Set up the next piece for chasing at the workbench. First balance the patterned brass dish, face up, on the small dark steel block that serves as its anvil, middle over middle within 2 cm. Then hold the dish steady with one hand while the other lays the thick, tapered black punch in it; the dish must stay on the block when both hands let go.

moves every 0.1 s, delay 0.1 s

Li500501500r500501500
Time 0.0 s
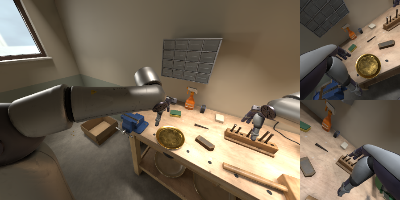C531 R625594337500600500547500588105t516488636i528615637m506616638r482616634 L516584348500600499453499412106t517512636i528385637m506384638r482384634

R498501501500502501500t500506501i499494501m500494500r501494500 L500502501499498500500t500494501i499506501m500506500r501506500
R494503502500505502500t500511501i499489501m500488500r501488500 L499504504498495499500t500489501i499511501m500512500r501512500
R488506504500509503500t500511501i499487500m500488500r501488500 L499508508497491498500t500488501i499513500m500512500r501512500
R483509505499513505500t500512500i499489500m500488500r501489500 L498512511496487497500t500488500i499511500m500512500r501512500
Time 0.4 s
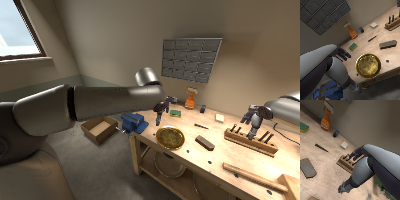C531 R623595337498600500552501586094t517496637i528607639m505608638r483608634 L515585349502600497458498409095t517504637i528393638m506392638r483392634

R479512507499516507500t500511500i499490500m500488500r501489500 L497515513494484497500t500489500i499510500m500512500r501512500
R477513508499518508500t500511500i499489500m500488500r501488500 L497517515493482497500t500489500i499512500m500512500r501512500
R477514507499519508500t500512500i499490500m500488500r501489500 L497517515494481497500t500488500i499511500m500512500r501512500
R476513507499519508500t500511500i499490500m500488500r501488500 L497517515494481497500t500489500i499511500m500512500r501512500
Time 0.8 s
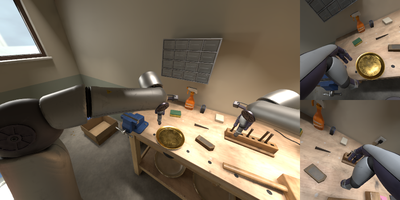C531 R613600340488599500571509570067t517509637i526593638m506593638r484594634 L515591355508599489481491402067t517491637i526408638m505407638r484407634

R476513507499519508500t500510500i499489500m500488500r501488500 L497517514494481496500t500491500i499512500m500512500r501512500
R477514508499519508500t500509500i499488500m500488500r501488500 L497517515494481496500t500491500i499512500m500512500r501512500
R477513507499519507500t500509500i499487500m500488500r501487500 L497517515494481497500t500491500i499513500m500512500r501512500
R476513507499519507500t500510500i499487500m500488500r501488500 L497517515493481497500t500490500i499512500m500512500r501511500
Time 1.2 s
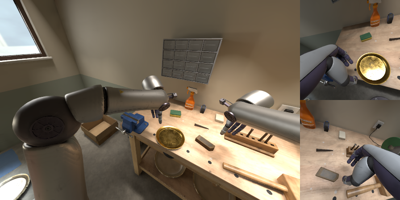C531 R602606344477597504587519547041t517521637i525579638m506578638r486579634 L514599361517597483510481402040t517479637i525422638m506422638r486422634

R476513507499518508500t500510500i499493500m500494500r501494500 L497517514493482497500t500489500i499506500m500506500r501506500
R476513507499518508500t500504500m500499500r500496500 L496517514494482497500t500499500m500501500r500504500
R476513507499519508500t501508498i499493498m500496499 L497517514494481497500t500492498i500506498m500504499
R476513507499519508500t500502500i500498500m500498500 L496517514494481496500t500498500i500501500m500502500
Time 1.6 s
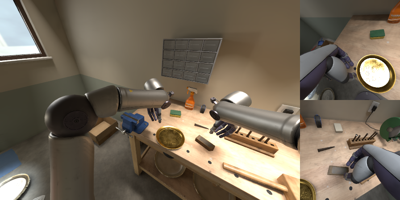C531 R593611347469595510593528524023t517530637i524570638m505570638r487570634 L513605366526594479532472410023t517469637i524431638m506430638r487430634

R476513507499519508500t500504499i500497499m500498499 L497518514494481496500t500495499i500503499m500502499
R476513506499519508500t500511497i500495498m500497499 L496517514493481497500t501488497i500506498m500503499
R477514506499518507500t500501500i500501500m500499500 L497517513494482497500t500499500i500499500m500500499
R477514506499517507500t500505499i500498500m500498500 L497517513494483497500t500495499i500502500m500502500
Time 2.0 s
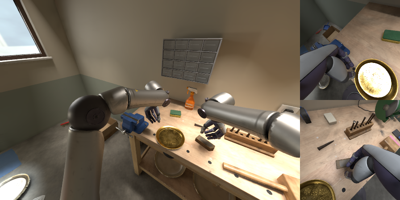C531 R581617350462590520591540493010t517539635i524564637m506567637r487569634 L512613373538590479557459428010t517461635i524436636m506433637r487431634

R479513506499514506500t499495502i500504502m500502501 L497518512495485497500t499505502i500495502m500498501
R482514505499511505500 L498519510496489498500i500497501
R484514504500508504500 L498518508497492499500
R485515504500507503500i500501500 L498519509498493499500
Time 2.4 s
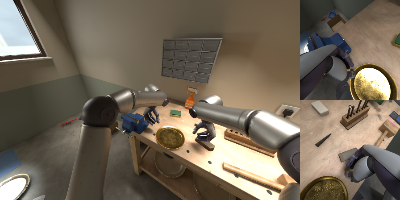C531 R572623353459587527584547475015t516536637i524567638m505568638r487569634 L511621378546587481568452444015t516464637i524432638m506432638r487431634

R485514504500506502500 L498518508499494499500
R486514504500505502500 L499519508498495499500
R488512503500504502500 L499516507498496499500
R490511503500504502500 L499514506499496499500
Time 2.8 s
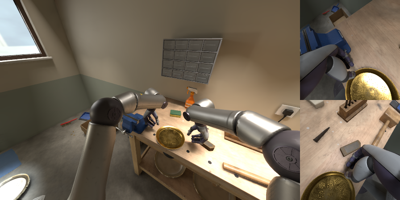C531 R566629355459586531580550467016t516535637i524568638m505568638r487569634 L510629382549586483572450452016t516465637i524432638m505432638r487431634

R493507502 L499509504
R496504501500501501500 L500505502499499500500
L500502500
L500501500500499500500
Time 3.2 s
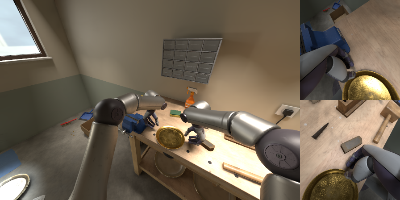C531 R563632356459585532578551465016t516535637i524568638m505568638r487569634 L510633383550585483573449455016t516465637i524432638m506432638r487431634

hold
hold
L500500499
R499504500 L501503498
R498509499499500499500 L502506496
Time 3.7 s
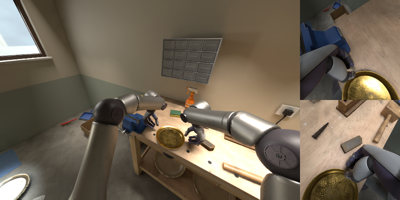C531 R563632356459585532578551465016t516535637i524568638m505568638r487569634 L510633383550585484573449455016t516465637i524432638m506432638r487431634

R496515498 L503511494501500501500
R494519497 L505515492
R492519499 L507516492
R491516502 L508515493
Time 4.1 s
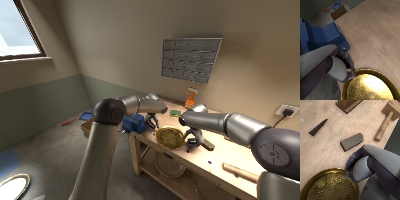C531 R561638355459586532579550464016t516535637i524568638m505568638r487569634 L511637381549586485574450455016t516465637i524432638m506432638r487431634

R491511503 L508511495
R493507503501500501500 L507507496499501499500
R494507503502500505500i500502500 L505504497497501495500
R495506502504499509500m500504502 L504503498495501492500
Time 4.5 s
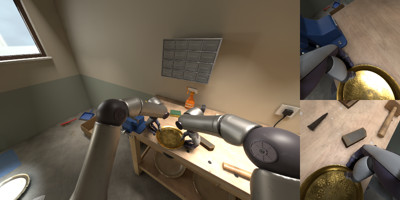C531 R558642356459586532579551465014t516535637i524566638m506565637r487567633 L515642378549586484573449455016t516465637i524432638m505433637r487432634

R495506502506499511500i500504501r500503501 L503503499494501490500r500499500
R496506502506499512500m500505502r500504501 L502504499493501488500m500498501
R497506502506499512500i500505502m500506503 L502504499493501488500
R497506501506499511500t500503500i500504501m500505502r500500501 L502503499494502489500t500497500i500502500r500502500
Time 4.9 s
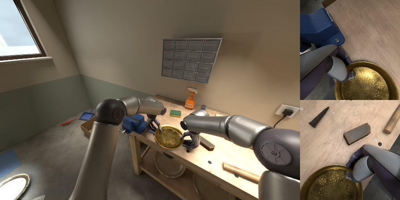C531 R557642357449578536572562469014t516535637i524566637m506565636r487566633 L516642378559578478566438457016t516465637i524433638m505433637r487432634

R498506501504499508500t500506500i500503501m500504502r500497501 L502504499496501492500t500495500i500504500r500504500
R498507501503499505500m500503502 L501504499497500495500t500495500i500505500m500498501r500504500
R498508501t500505500r500495500 L501504499t500495500i500500499r500505500
R498509501t500505500r500495500 L500505499t500495500i500499500r500504500
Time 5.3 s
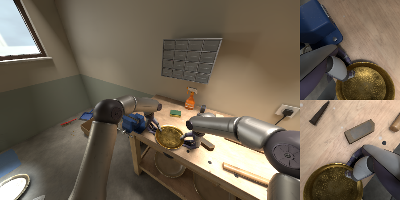C531 R556642357439569540565572474011t516538637i524567638m505565637r487565634 L517641378568568473557428461011t516462637i524434638m506434637r487435634

R498509501501500503500t500505500r500494500 L500506499t500495500r500505500
R498509501t500505500m500504501r500495500 L500506499t500495500r500505500
Rt500502499i500499500m500501501r500501500 Lt500498499i500502499m500498501r500499500
Rt501509496i500495499m500499500 Lt501492496i500506498m500501500r500498500
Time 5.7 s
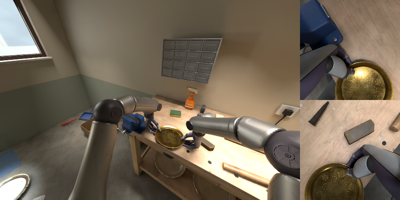C531 R557642357440569540565572474004t516544637i524566638m506563637r487560634 L516642378568568472557427461005t517456637i524434638m506435637r487439634

Rt502517492i499490497m500497499 Lt502483492i499511496m500503499r500498500
R497508501t503523489i499488495m500495497r500500499 Lt503478490i499514495m500505498r500502499
Rr500498499 L501505499r500504499
Rt503522490i499488495r500496498
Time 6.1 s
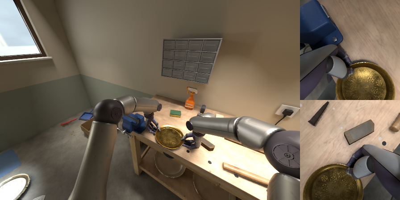C531 R557642357440569540565571474000t517547635i523563637m505562637r487561634 L516642378568568472557428461000t517452635i524437637m506437637r487439634

Rm500495498 Lt502479491m500505498
R498505501 L501502499r500502499
R499501500 L502498499r500501499
R500491500 L503488499
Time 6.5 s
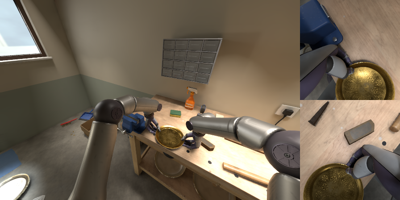C531 R557642357440569540565571474000t517548635i524563637m505562637r487560633 L516642378568568472557428461000t517452635i524437637m505437637r487440634

R502481499 L504479498t502481491i499513495m500506497r500503499
R504474499 L506473498
R504475500 L506474498
R503480500 L505480499
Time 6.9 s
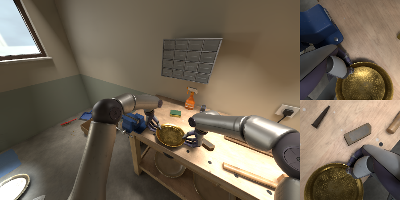C531 R558636356438567540563573475000t517549635i524564637m506562637r487560633 L518635377568567472556427462000t517451635i524436637m506437637r487440634

R501488500 L503489499
hold
hold
hold
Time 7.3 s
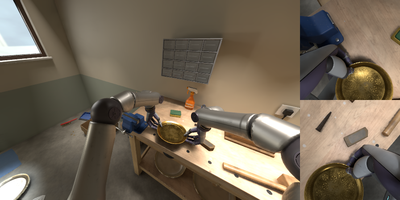C531 R559630356438567541563574475000t517549635i524564637m505562637r487560633 L519629377569567472556427462000t517451635i524436637m505437637r487440634

R507499500 L509499497500500499500
R517499498501499500500 L518499495
R530498495501498499500t502520491m500494497 L531500491500499499500
R541498492501498499500 L542500488501498499500
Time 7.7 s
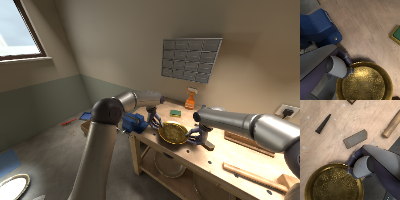C531 R562630356438567541563574476000t517549635i524564637m506562637r487560633 L522629376569567472556426462000t517451635i524436637m505437637r487440634

R548499491501498499500 L549500485501497498500
R550499490501498499500 L551500484501497498500
R552499490501498499500 L552500485501497498500
R552498490501498499500 L552500484501498498500
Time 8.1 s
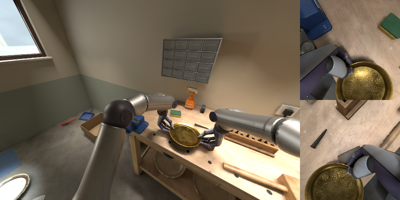C531 R579630352437567539565573478000t517549635i524564637m506562637r487560633 L538630371571566475556426463000t517451635i524436637m506437637r487440634

R549499491501497498500 L550501485500498498500
R547501491 L548502485500498498500t501482492
R537505493500499499500 L538506489501498499500
R525509495500499499500 L526509492501499499500
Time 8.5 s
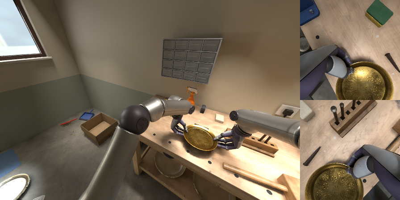C531 R604630347437568538567572482000t517549635i524564637m506562637r487560633 L562630364573565478556425464000t517451635i524436637m506437637r487440634

R514512498 L516512495
R506512499 L508512497
R501509500 L503508499
R499505500 L502504500
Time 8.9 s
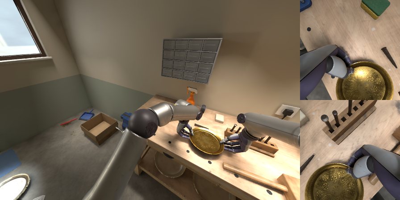C531 R611635345437569537568571483000t517549635i524564637m506562637r487560633 L569635362573565479556425464000t517451635i524436637m505437637r487440634

hold
R499501500t502515494i499490497m500495498r500498499 L501501499t501487494i499511496m500505497r500501499
Rt500505498i500497499m500498499r500499500 Lt500495498i500504499m500502499r500501500
R500501500t500499500i500501500m500501500r500501500 L500500500t500501500i500499500m500499500r500499500
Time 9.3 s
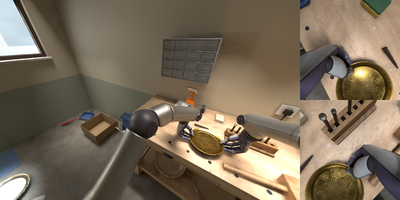C531 R612636345438569537568571483000t517548635i524564637m506562637r487560633 L569636362574564479556425464000t517452635i524436637m506437636r487440633

Rt500499500i500501500m500502500r500502500 Lt500501500i500498500m500498500r500498500
R500501500t500499500i500502500m500502500r500503500 Lt500501500i500498500m500498500r500497500
Rt500498500i500503500m500503500r500503500 Lt500502500i500498500m500497500r500497500
Rt500493500i501505500m500505500r499507500 L499500501t500508500i500495500m500495500r499493500
Rt500489500 Lt500510501m500495501r499493500
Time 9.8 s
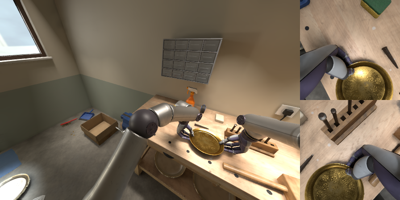C531 R612636345437569537568571483004t517545636i524566637m505565637r487563633 L570636362574564479555425464004t517454635i524433638m505434636r487437633

Rt500489501m500503501r500505500 Lt500510501m500497501
Rt500494501i500499501 L500500500i500501500m500500501
hold
hold
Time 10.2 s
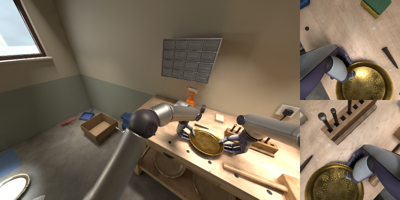C531 R612636345437569537568571483018t517535636i524570637m506569637r487569633 L569636362574564479555425464018t517464636i524429638m505430637r487431633

R502499498499500501500 Lt500501500
R504498497 L499500500500499501500
R507495495497500499500 L498500499500499502500
R510489495496499496500t500498500i500503500m500502500r500503501 L498499499500500503500
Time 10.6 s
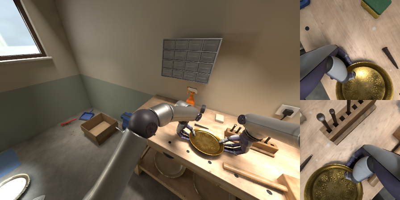C531 R612636344437568536567572482018t517534637i524569638m505569638r487569633 L569636362573565479556425465018t517466636i524431638m505431638r487430633

R510483499498493492500t500492500i501508500m500507500r499508501 L498499499500500504500
R508480504500487488500t500487500i501513500m500513500r499511500 L498499499500500504500
R505479509501481486500t500483500i502516500m500516500r499511500 L497499499500500504500
R504481512502478486500t500482500i502517500m500518500r499514500 L498499499500499504500
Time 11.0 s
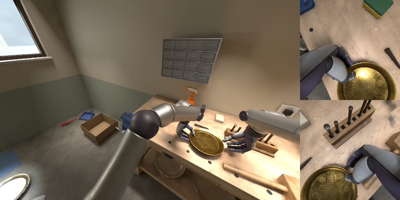C531 R617630343442576528576563487032t517527637i525576638m505576638r486576634 L568636362570568480560428465019t517466636i524431638m506431638r487430633

R502486511503481488500t500482500i502517500m500517500r499515501 L499500499500499503500
R501490508502486492500r499515500 L499500500500500502500
R501494504501493496500r499510500
L500500500
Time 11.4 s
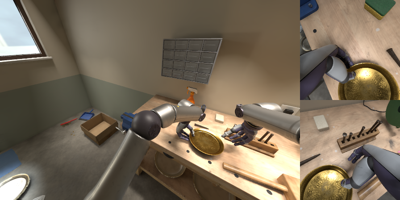C531 R618624347450585515586549511073t516507637i527596638m506597638r484594634 L567636362567572480563431465019t517466636i524431638m505431638r487430633

hold
R500500500500500500500m500501500
R500500500
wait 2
Rt500498500i500503500m500495499r500499500
Rt500493500i501508500m500479495r501487499
Rt500488500i501509501m500453480r504458487
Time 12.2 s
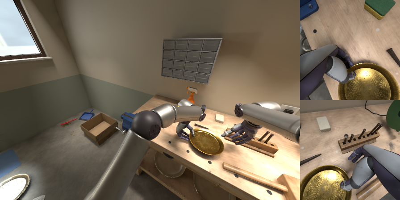C531 R618623348451586514587548513078t516504637i527599638m505598638r484599634 L567636362567572480563431465019t517466636i524431638m505431638r487430633

Rt500487499i501513499m500446466r505440466
Rt500490499m500463471r504449459
Rm500484482r502473468
Rm500494490r500491484
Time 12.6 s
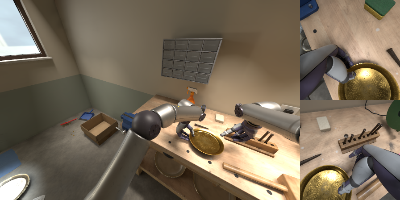C531 R618623348451586514587548513071t516490636i528612638m506543609r489540606 L567636362567572480563431465019t517466636i524431638m506431638r487430633

Rr500497493
hold
hold
hold
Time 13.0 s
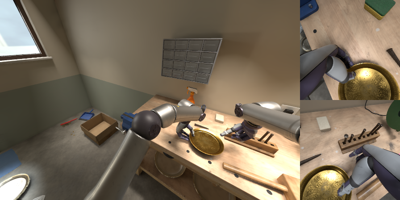C531 R618623348451586514587548513071t516488636i528614638m506537599r489531589 L567636362567572480563431465019t517466636i524431638m506431638r487430633

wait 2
R498501505501497498500t500508501i499495500
R495502511501493496500t500513501i499489500
R492503518501487493500t500515501i499487500
R489504525502483490500t500513500i499487500
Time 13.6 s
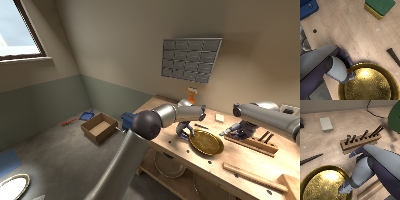C531 R617624350452587513587545518061t516495637i528609638m506537599r489531589 L567636362567572480563431465019t517466636i524431638m506431638r487430633

R487506529503480489500t500510496i499487492
R486506530503479488500t501511488i499487484
R486506531503479488500t500514480i499486477
R486505531503479488500i499488483
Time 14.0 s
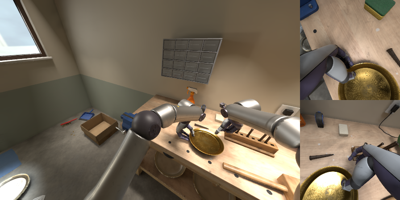C531 R613626361465594503584530544036t517511633i526591631m506537599r489531589 L567636362567572480563431465019t517466636i524431638m506431638r487430633

R486506530503479488500t500507491i500497495
R486506529503480488500t500502499i500498499m500499498r500500498
R487507529503480489500t500502499i500498499m500499500r500500499
R487509527503482490500t500503497i500497497
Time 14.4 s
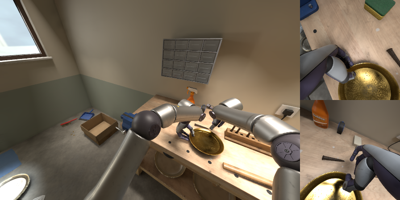C531 R608629374482598498570514570021t517522617i526582617m506537598r489531588 L567636362567572480563431465019t517466636i524431638m506431638r487430633

R489512523503486492500t500503497m500500501r500500501
R491514521502489494500t500502499i500496498m500500499r500499500
R493515518502492495500i500499500m500501500r500500501
R493516516502494496500
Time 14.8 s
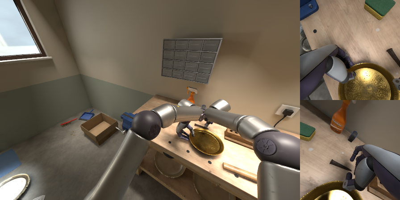C531 R603634385495600499553504584016t517525615i526578614m506536598r489531588 L567636362567572480563431465019t517466636i524431638m506431638r487430633

R495512511501496498500
R497508507500497499500t500500499i500501500
R499504504
R500501501
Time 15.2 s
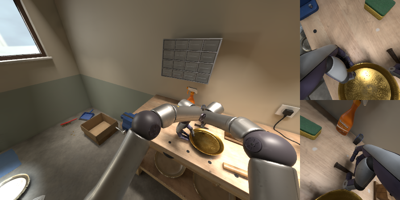C531 R601639390500600499547501588016t517525615i526578614m505537599r489531588 L567636362567572480563431465019t517466636i524431638m506431638r487430633

hold
hold
R501505501
R501510502 Lt500499500i500502500m500502500r500502500
R502516503 Lt500497500i500504500m500505500r500504500
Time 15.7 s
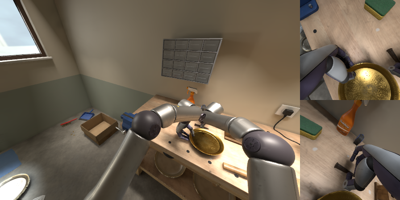C531 R601639390500600500547500588016t517525615i526578614m506537599r489531588 L567636362567572480563431465019t517466636i524431638m506431638r487430633

R502520503t500502499i500497500 Li500504500r500504500
R502520503t500504498i500495500 Lt500497500i500504500m500505500r500504500
R501516502501501500500 Lt500497500i500504500m500505500r500504500
R500511501t500504499i500495500 Li500504500m500505500r500504500
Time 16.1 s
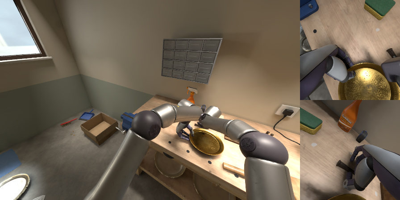C531 R602647392500600499547501588014t517526614i525577614m506537599r489531588 L567636362567572480563431465012t517463636i524435638m506435638r487434633

R500507500500500500500t500504500i500495500 Lt500497500i500505500m500505500r500504500
Rt500504500 L500500500t499497500i500505500m500499500r500504500
Ri499496501 Lt499497501i500505500m500499500r500504500
Rt500503500i499496501 Lt500497501i500500499r500504500
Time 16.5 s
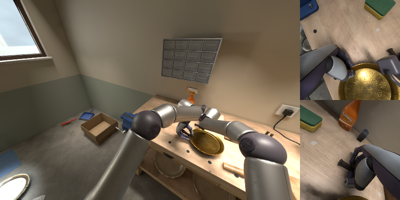C531 R602650392500600500548500588007t517529612i525570613m506537599r489531588 L567636362567572480563431465004t517460636i523439638m506440638r487439633

Rt501503501 Lt500499500i500503499m500502500r500505500
R500506499t501503501i500496501 Lt501493497i500506498m500503499
Rt501504501i500496501 Lt501489495i499510497m500505498
Rt500504501 L500500500t501487495r500502499
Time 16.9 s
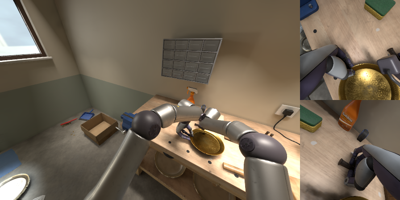C531 R602650392500600500548500588001t517533612i524565613m506537599r489531588 L567636362567572480563431465002t517459637i523440638m506440638r488444634

Rt500499501 Lt501486495i499510496m500504498r500502499
Rt501501500i500499500m500499499r500500499
Rt501504499i500497498m500498495r500499495
Rt501506498i500495497 Lm500503499
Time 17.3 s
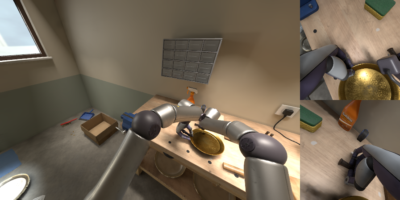C531 R602650392500600500548500588000t517534612i524563613m506537598r489531588 L567636362567572480563431465000t517458636i523442638m506442637r488445633

Rm500498495r500499495
R501505500t501505498i500494497m500498495r500499495
R501503500m500498495r500499495
R501500500m500498495r500499495
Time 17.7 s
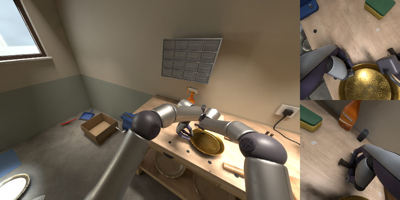C531 R602650392500600500547500588000t517537612i524563613m506534592r489529582 L567636362567572480563431465000t517458636i523442638m505442637r488445633

R500492499m500499495r500499495
R500482498m500499495r500499495
R499474497m500499495r500499495
R498474496m500499495r500500495
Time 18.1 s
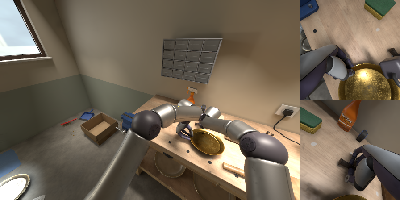C531 R602646392500600500548500588000t517538612i524563614m506532586r489528576 L567636362567572480563431465000t517458636i523442638m506442637r488445633

R499479497
R500488499m500500496
hold
hold
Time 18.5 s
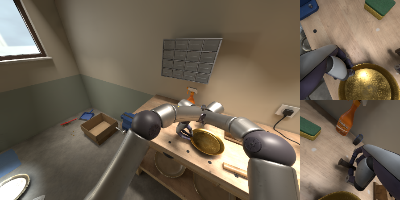C531 R602638390500600500547500588000t517538612i524563614m506531581r489528571 L567636362567572480563431465000t517458636i523442638m506442637r488445633

hold
R499494496500498500500
R497489490500496500500
R495486480500490500500
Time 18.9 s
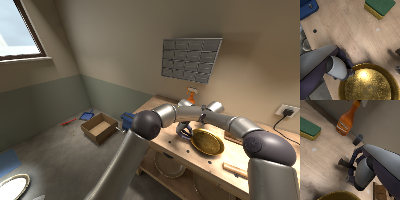C531 R602637390500600500546500589000t517538612i524563614m506532579r489528571 L567636362567572480563431465000t517458636i523442638m505442637r488445633

R492489472500484500500
R491492463500478500500
R490498459500473500500
R490501458500473500500
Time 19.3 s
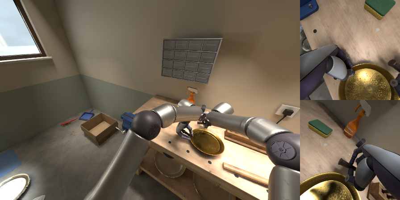C531 R598633378500600500526500597000t517538612i524563614m505532579r489528571 L567636362567572480563431465000t517458636i523442638m505442637r488445633

R490502459499474501500
R490504463499476501500
R490507466500478501500
R492511474499484500500
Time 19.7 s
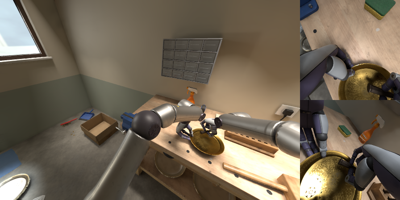C531 R594633361500600500487500599000t517538612i524563614m506532579r489528571 L567636362567572480563431465000t517458636i523442638m506442637r488445633

R495515484499491500500
R497515492499496501500
R499513496
R500508499
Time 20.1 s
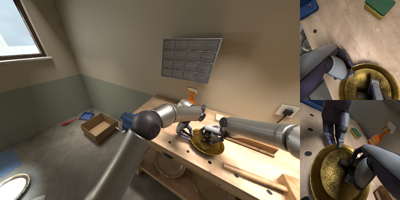C531 R592639353500600500471500596000t517538612i524563614m506532579r489528571 L567636362567572480563431465000t517458636i523442638m505442637r488445633

R500504500500500500500t500503498r500500499
Rt500501499i500497498
Rt500499500i500501500r500500501
Rr500500501
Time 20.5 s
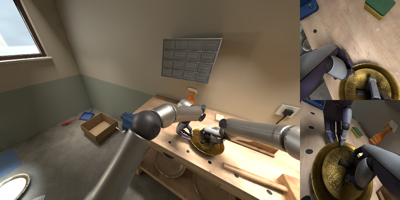C531 R592641353500600500471500596000t517538613i524564614m505532579r489528571 L567636362567572480563431465000t517458636i523442638m506442637r488445633

Rt500498500i500502500
Rt500497500i500502500
Rt500496501i500504500
Rt501493501i501508500m500501509r500501507
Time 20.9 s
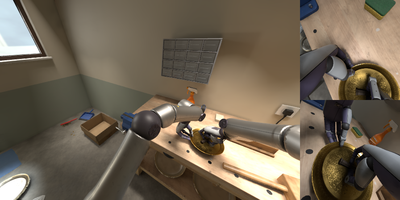C531 R592641353500600500471500596000t517536613i524566614m505532579r489528571 L567636362567572480563431465000t517458636i523442638m506442637r488445633

Rm500502513r500501510
Ri500506500m500502513r500502510
Rt500498499i500501500m500503510r500502509
Rm500503507r500501507
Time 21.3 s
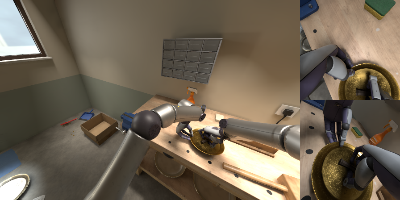C531 R592641353500600500471500596007t518529614i525573614m506533589r489529579 L567636362567572480563431465000t517458636i523442638m505442637r488445633

R500500500t499500499r500501505
Ri500499500m500501503
Rt500501500
Rr500500501
hold
Rt500499500i500502500 Lt502485495r500502499
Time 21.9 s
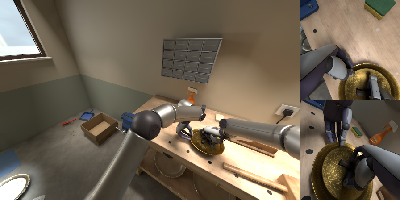C531 R592641353500600500471500596008t517529613i525573614m505536598r489531588 L567636362567572480563431465000t517458636i523442638m505442637r488445633

R500498500t500495502i501506500 Lt503477491i499514494m500505498r500503499
R500496500 Lt503476490i499515494m500506497
R500490500 Lt501489497i499507498m500503499r500501499
R500483500 Lt500501500i500499500m500499500r500499500
R501476499 Lt500502500
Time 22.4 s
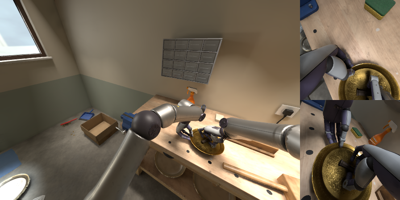C531 R592640353500600500471500596015t517525614i526578614m506536599r489531588 L567636362567572480563431465000t517457636i523442638m505442637r488445634

R503470497 Lt500502500i500498500m500498500r500498500
R509470491 Lt500502500i500498500m500498500r500498500
R517472485t500499500i500501500 Lt500504500i500496500m500496500r500496500
R524478478t500496501i500504500 Lt500508500i501490500m500491500r499490500
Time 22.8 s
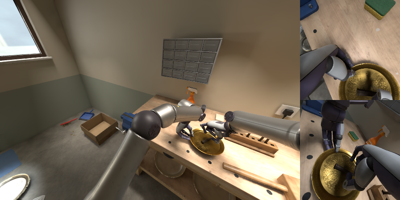C531 R593629352500600500471500596016t517525615i526579614m506536599r489531588 L567636362567572480563431465004t517460637i523439639m506440638r488443634

R528481473 L499499500t500506500i501492499m500491500
R530482471t500497501i500502500 L496495501r499492500
R531482471 L493490502r499494500
R528483473 L489481502501500501500
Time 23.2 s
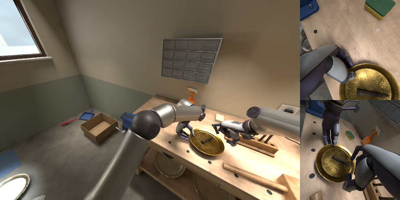C531 R605618340500600501471499596021t517522616i526582614m505536599r489531588 L566635362567572480563431465020t517467637i524430638m505430638r487433634

R525485476 L485472501501500502500t500501500i500499500m500499500r500497500
R518489483 L481464499501499503500t500507500i501494500m500494500r499493500
R511494491 L478462496501499504500t500512500i501488500m500488500r499490500
R505498496 L475461492502500504500t500516500i501484500m500486500r499486500
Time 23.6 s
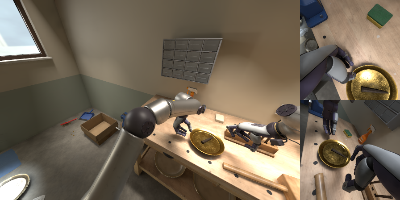C531 R615612330500600501471499596021t517521616i526582614m505536599r489531588 L560624362565573481565433465024t517468637i524428638m506428638r486428634

L474462489502500504500t500512500m500488500r499488500
R500500500 L479470490501500504500
L485479493
L492488496500500501500
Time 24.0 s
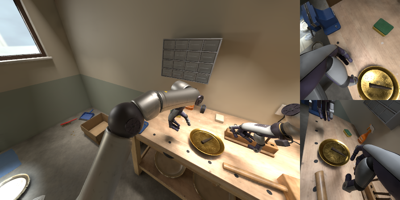C531 R617611329500600500471500596021t517521616i526582614m505536599r489531588 L550609359562577483569437463053t517483637i526413638m505414638r485414634

hold
L500500500
hold
hold
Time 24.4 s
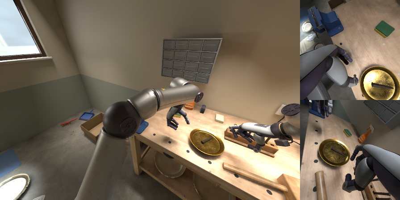C531 R617611329500600500471500596021t517521616i526582614m506536599r489531588 L547605357560578483570439463056t517485637i526413638m505412638r485412634

hold
hold
hold
hold
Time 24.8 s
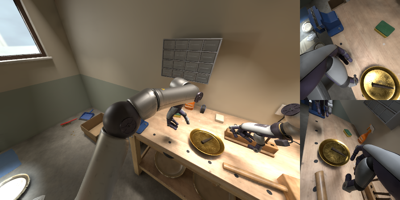C531 R617611329500600500471500596021t517521616i526582614m506536599r489531588 L547605357560578483570438463056t517485637i526413638m506412638r485412634

hold
hold
hold
hold
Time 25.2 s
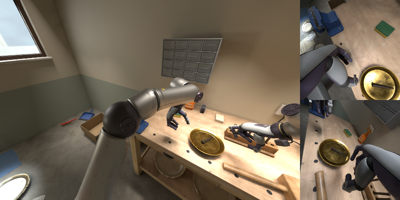C531 R617611329500600500471500596021t517521616i526582614m505536599r489531588 L547605357560578483570438463056t517485637i526413638m505412638r485412634

done
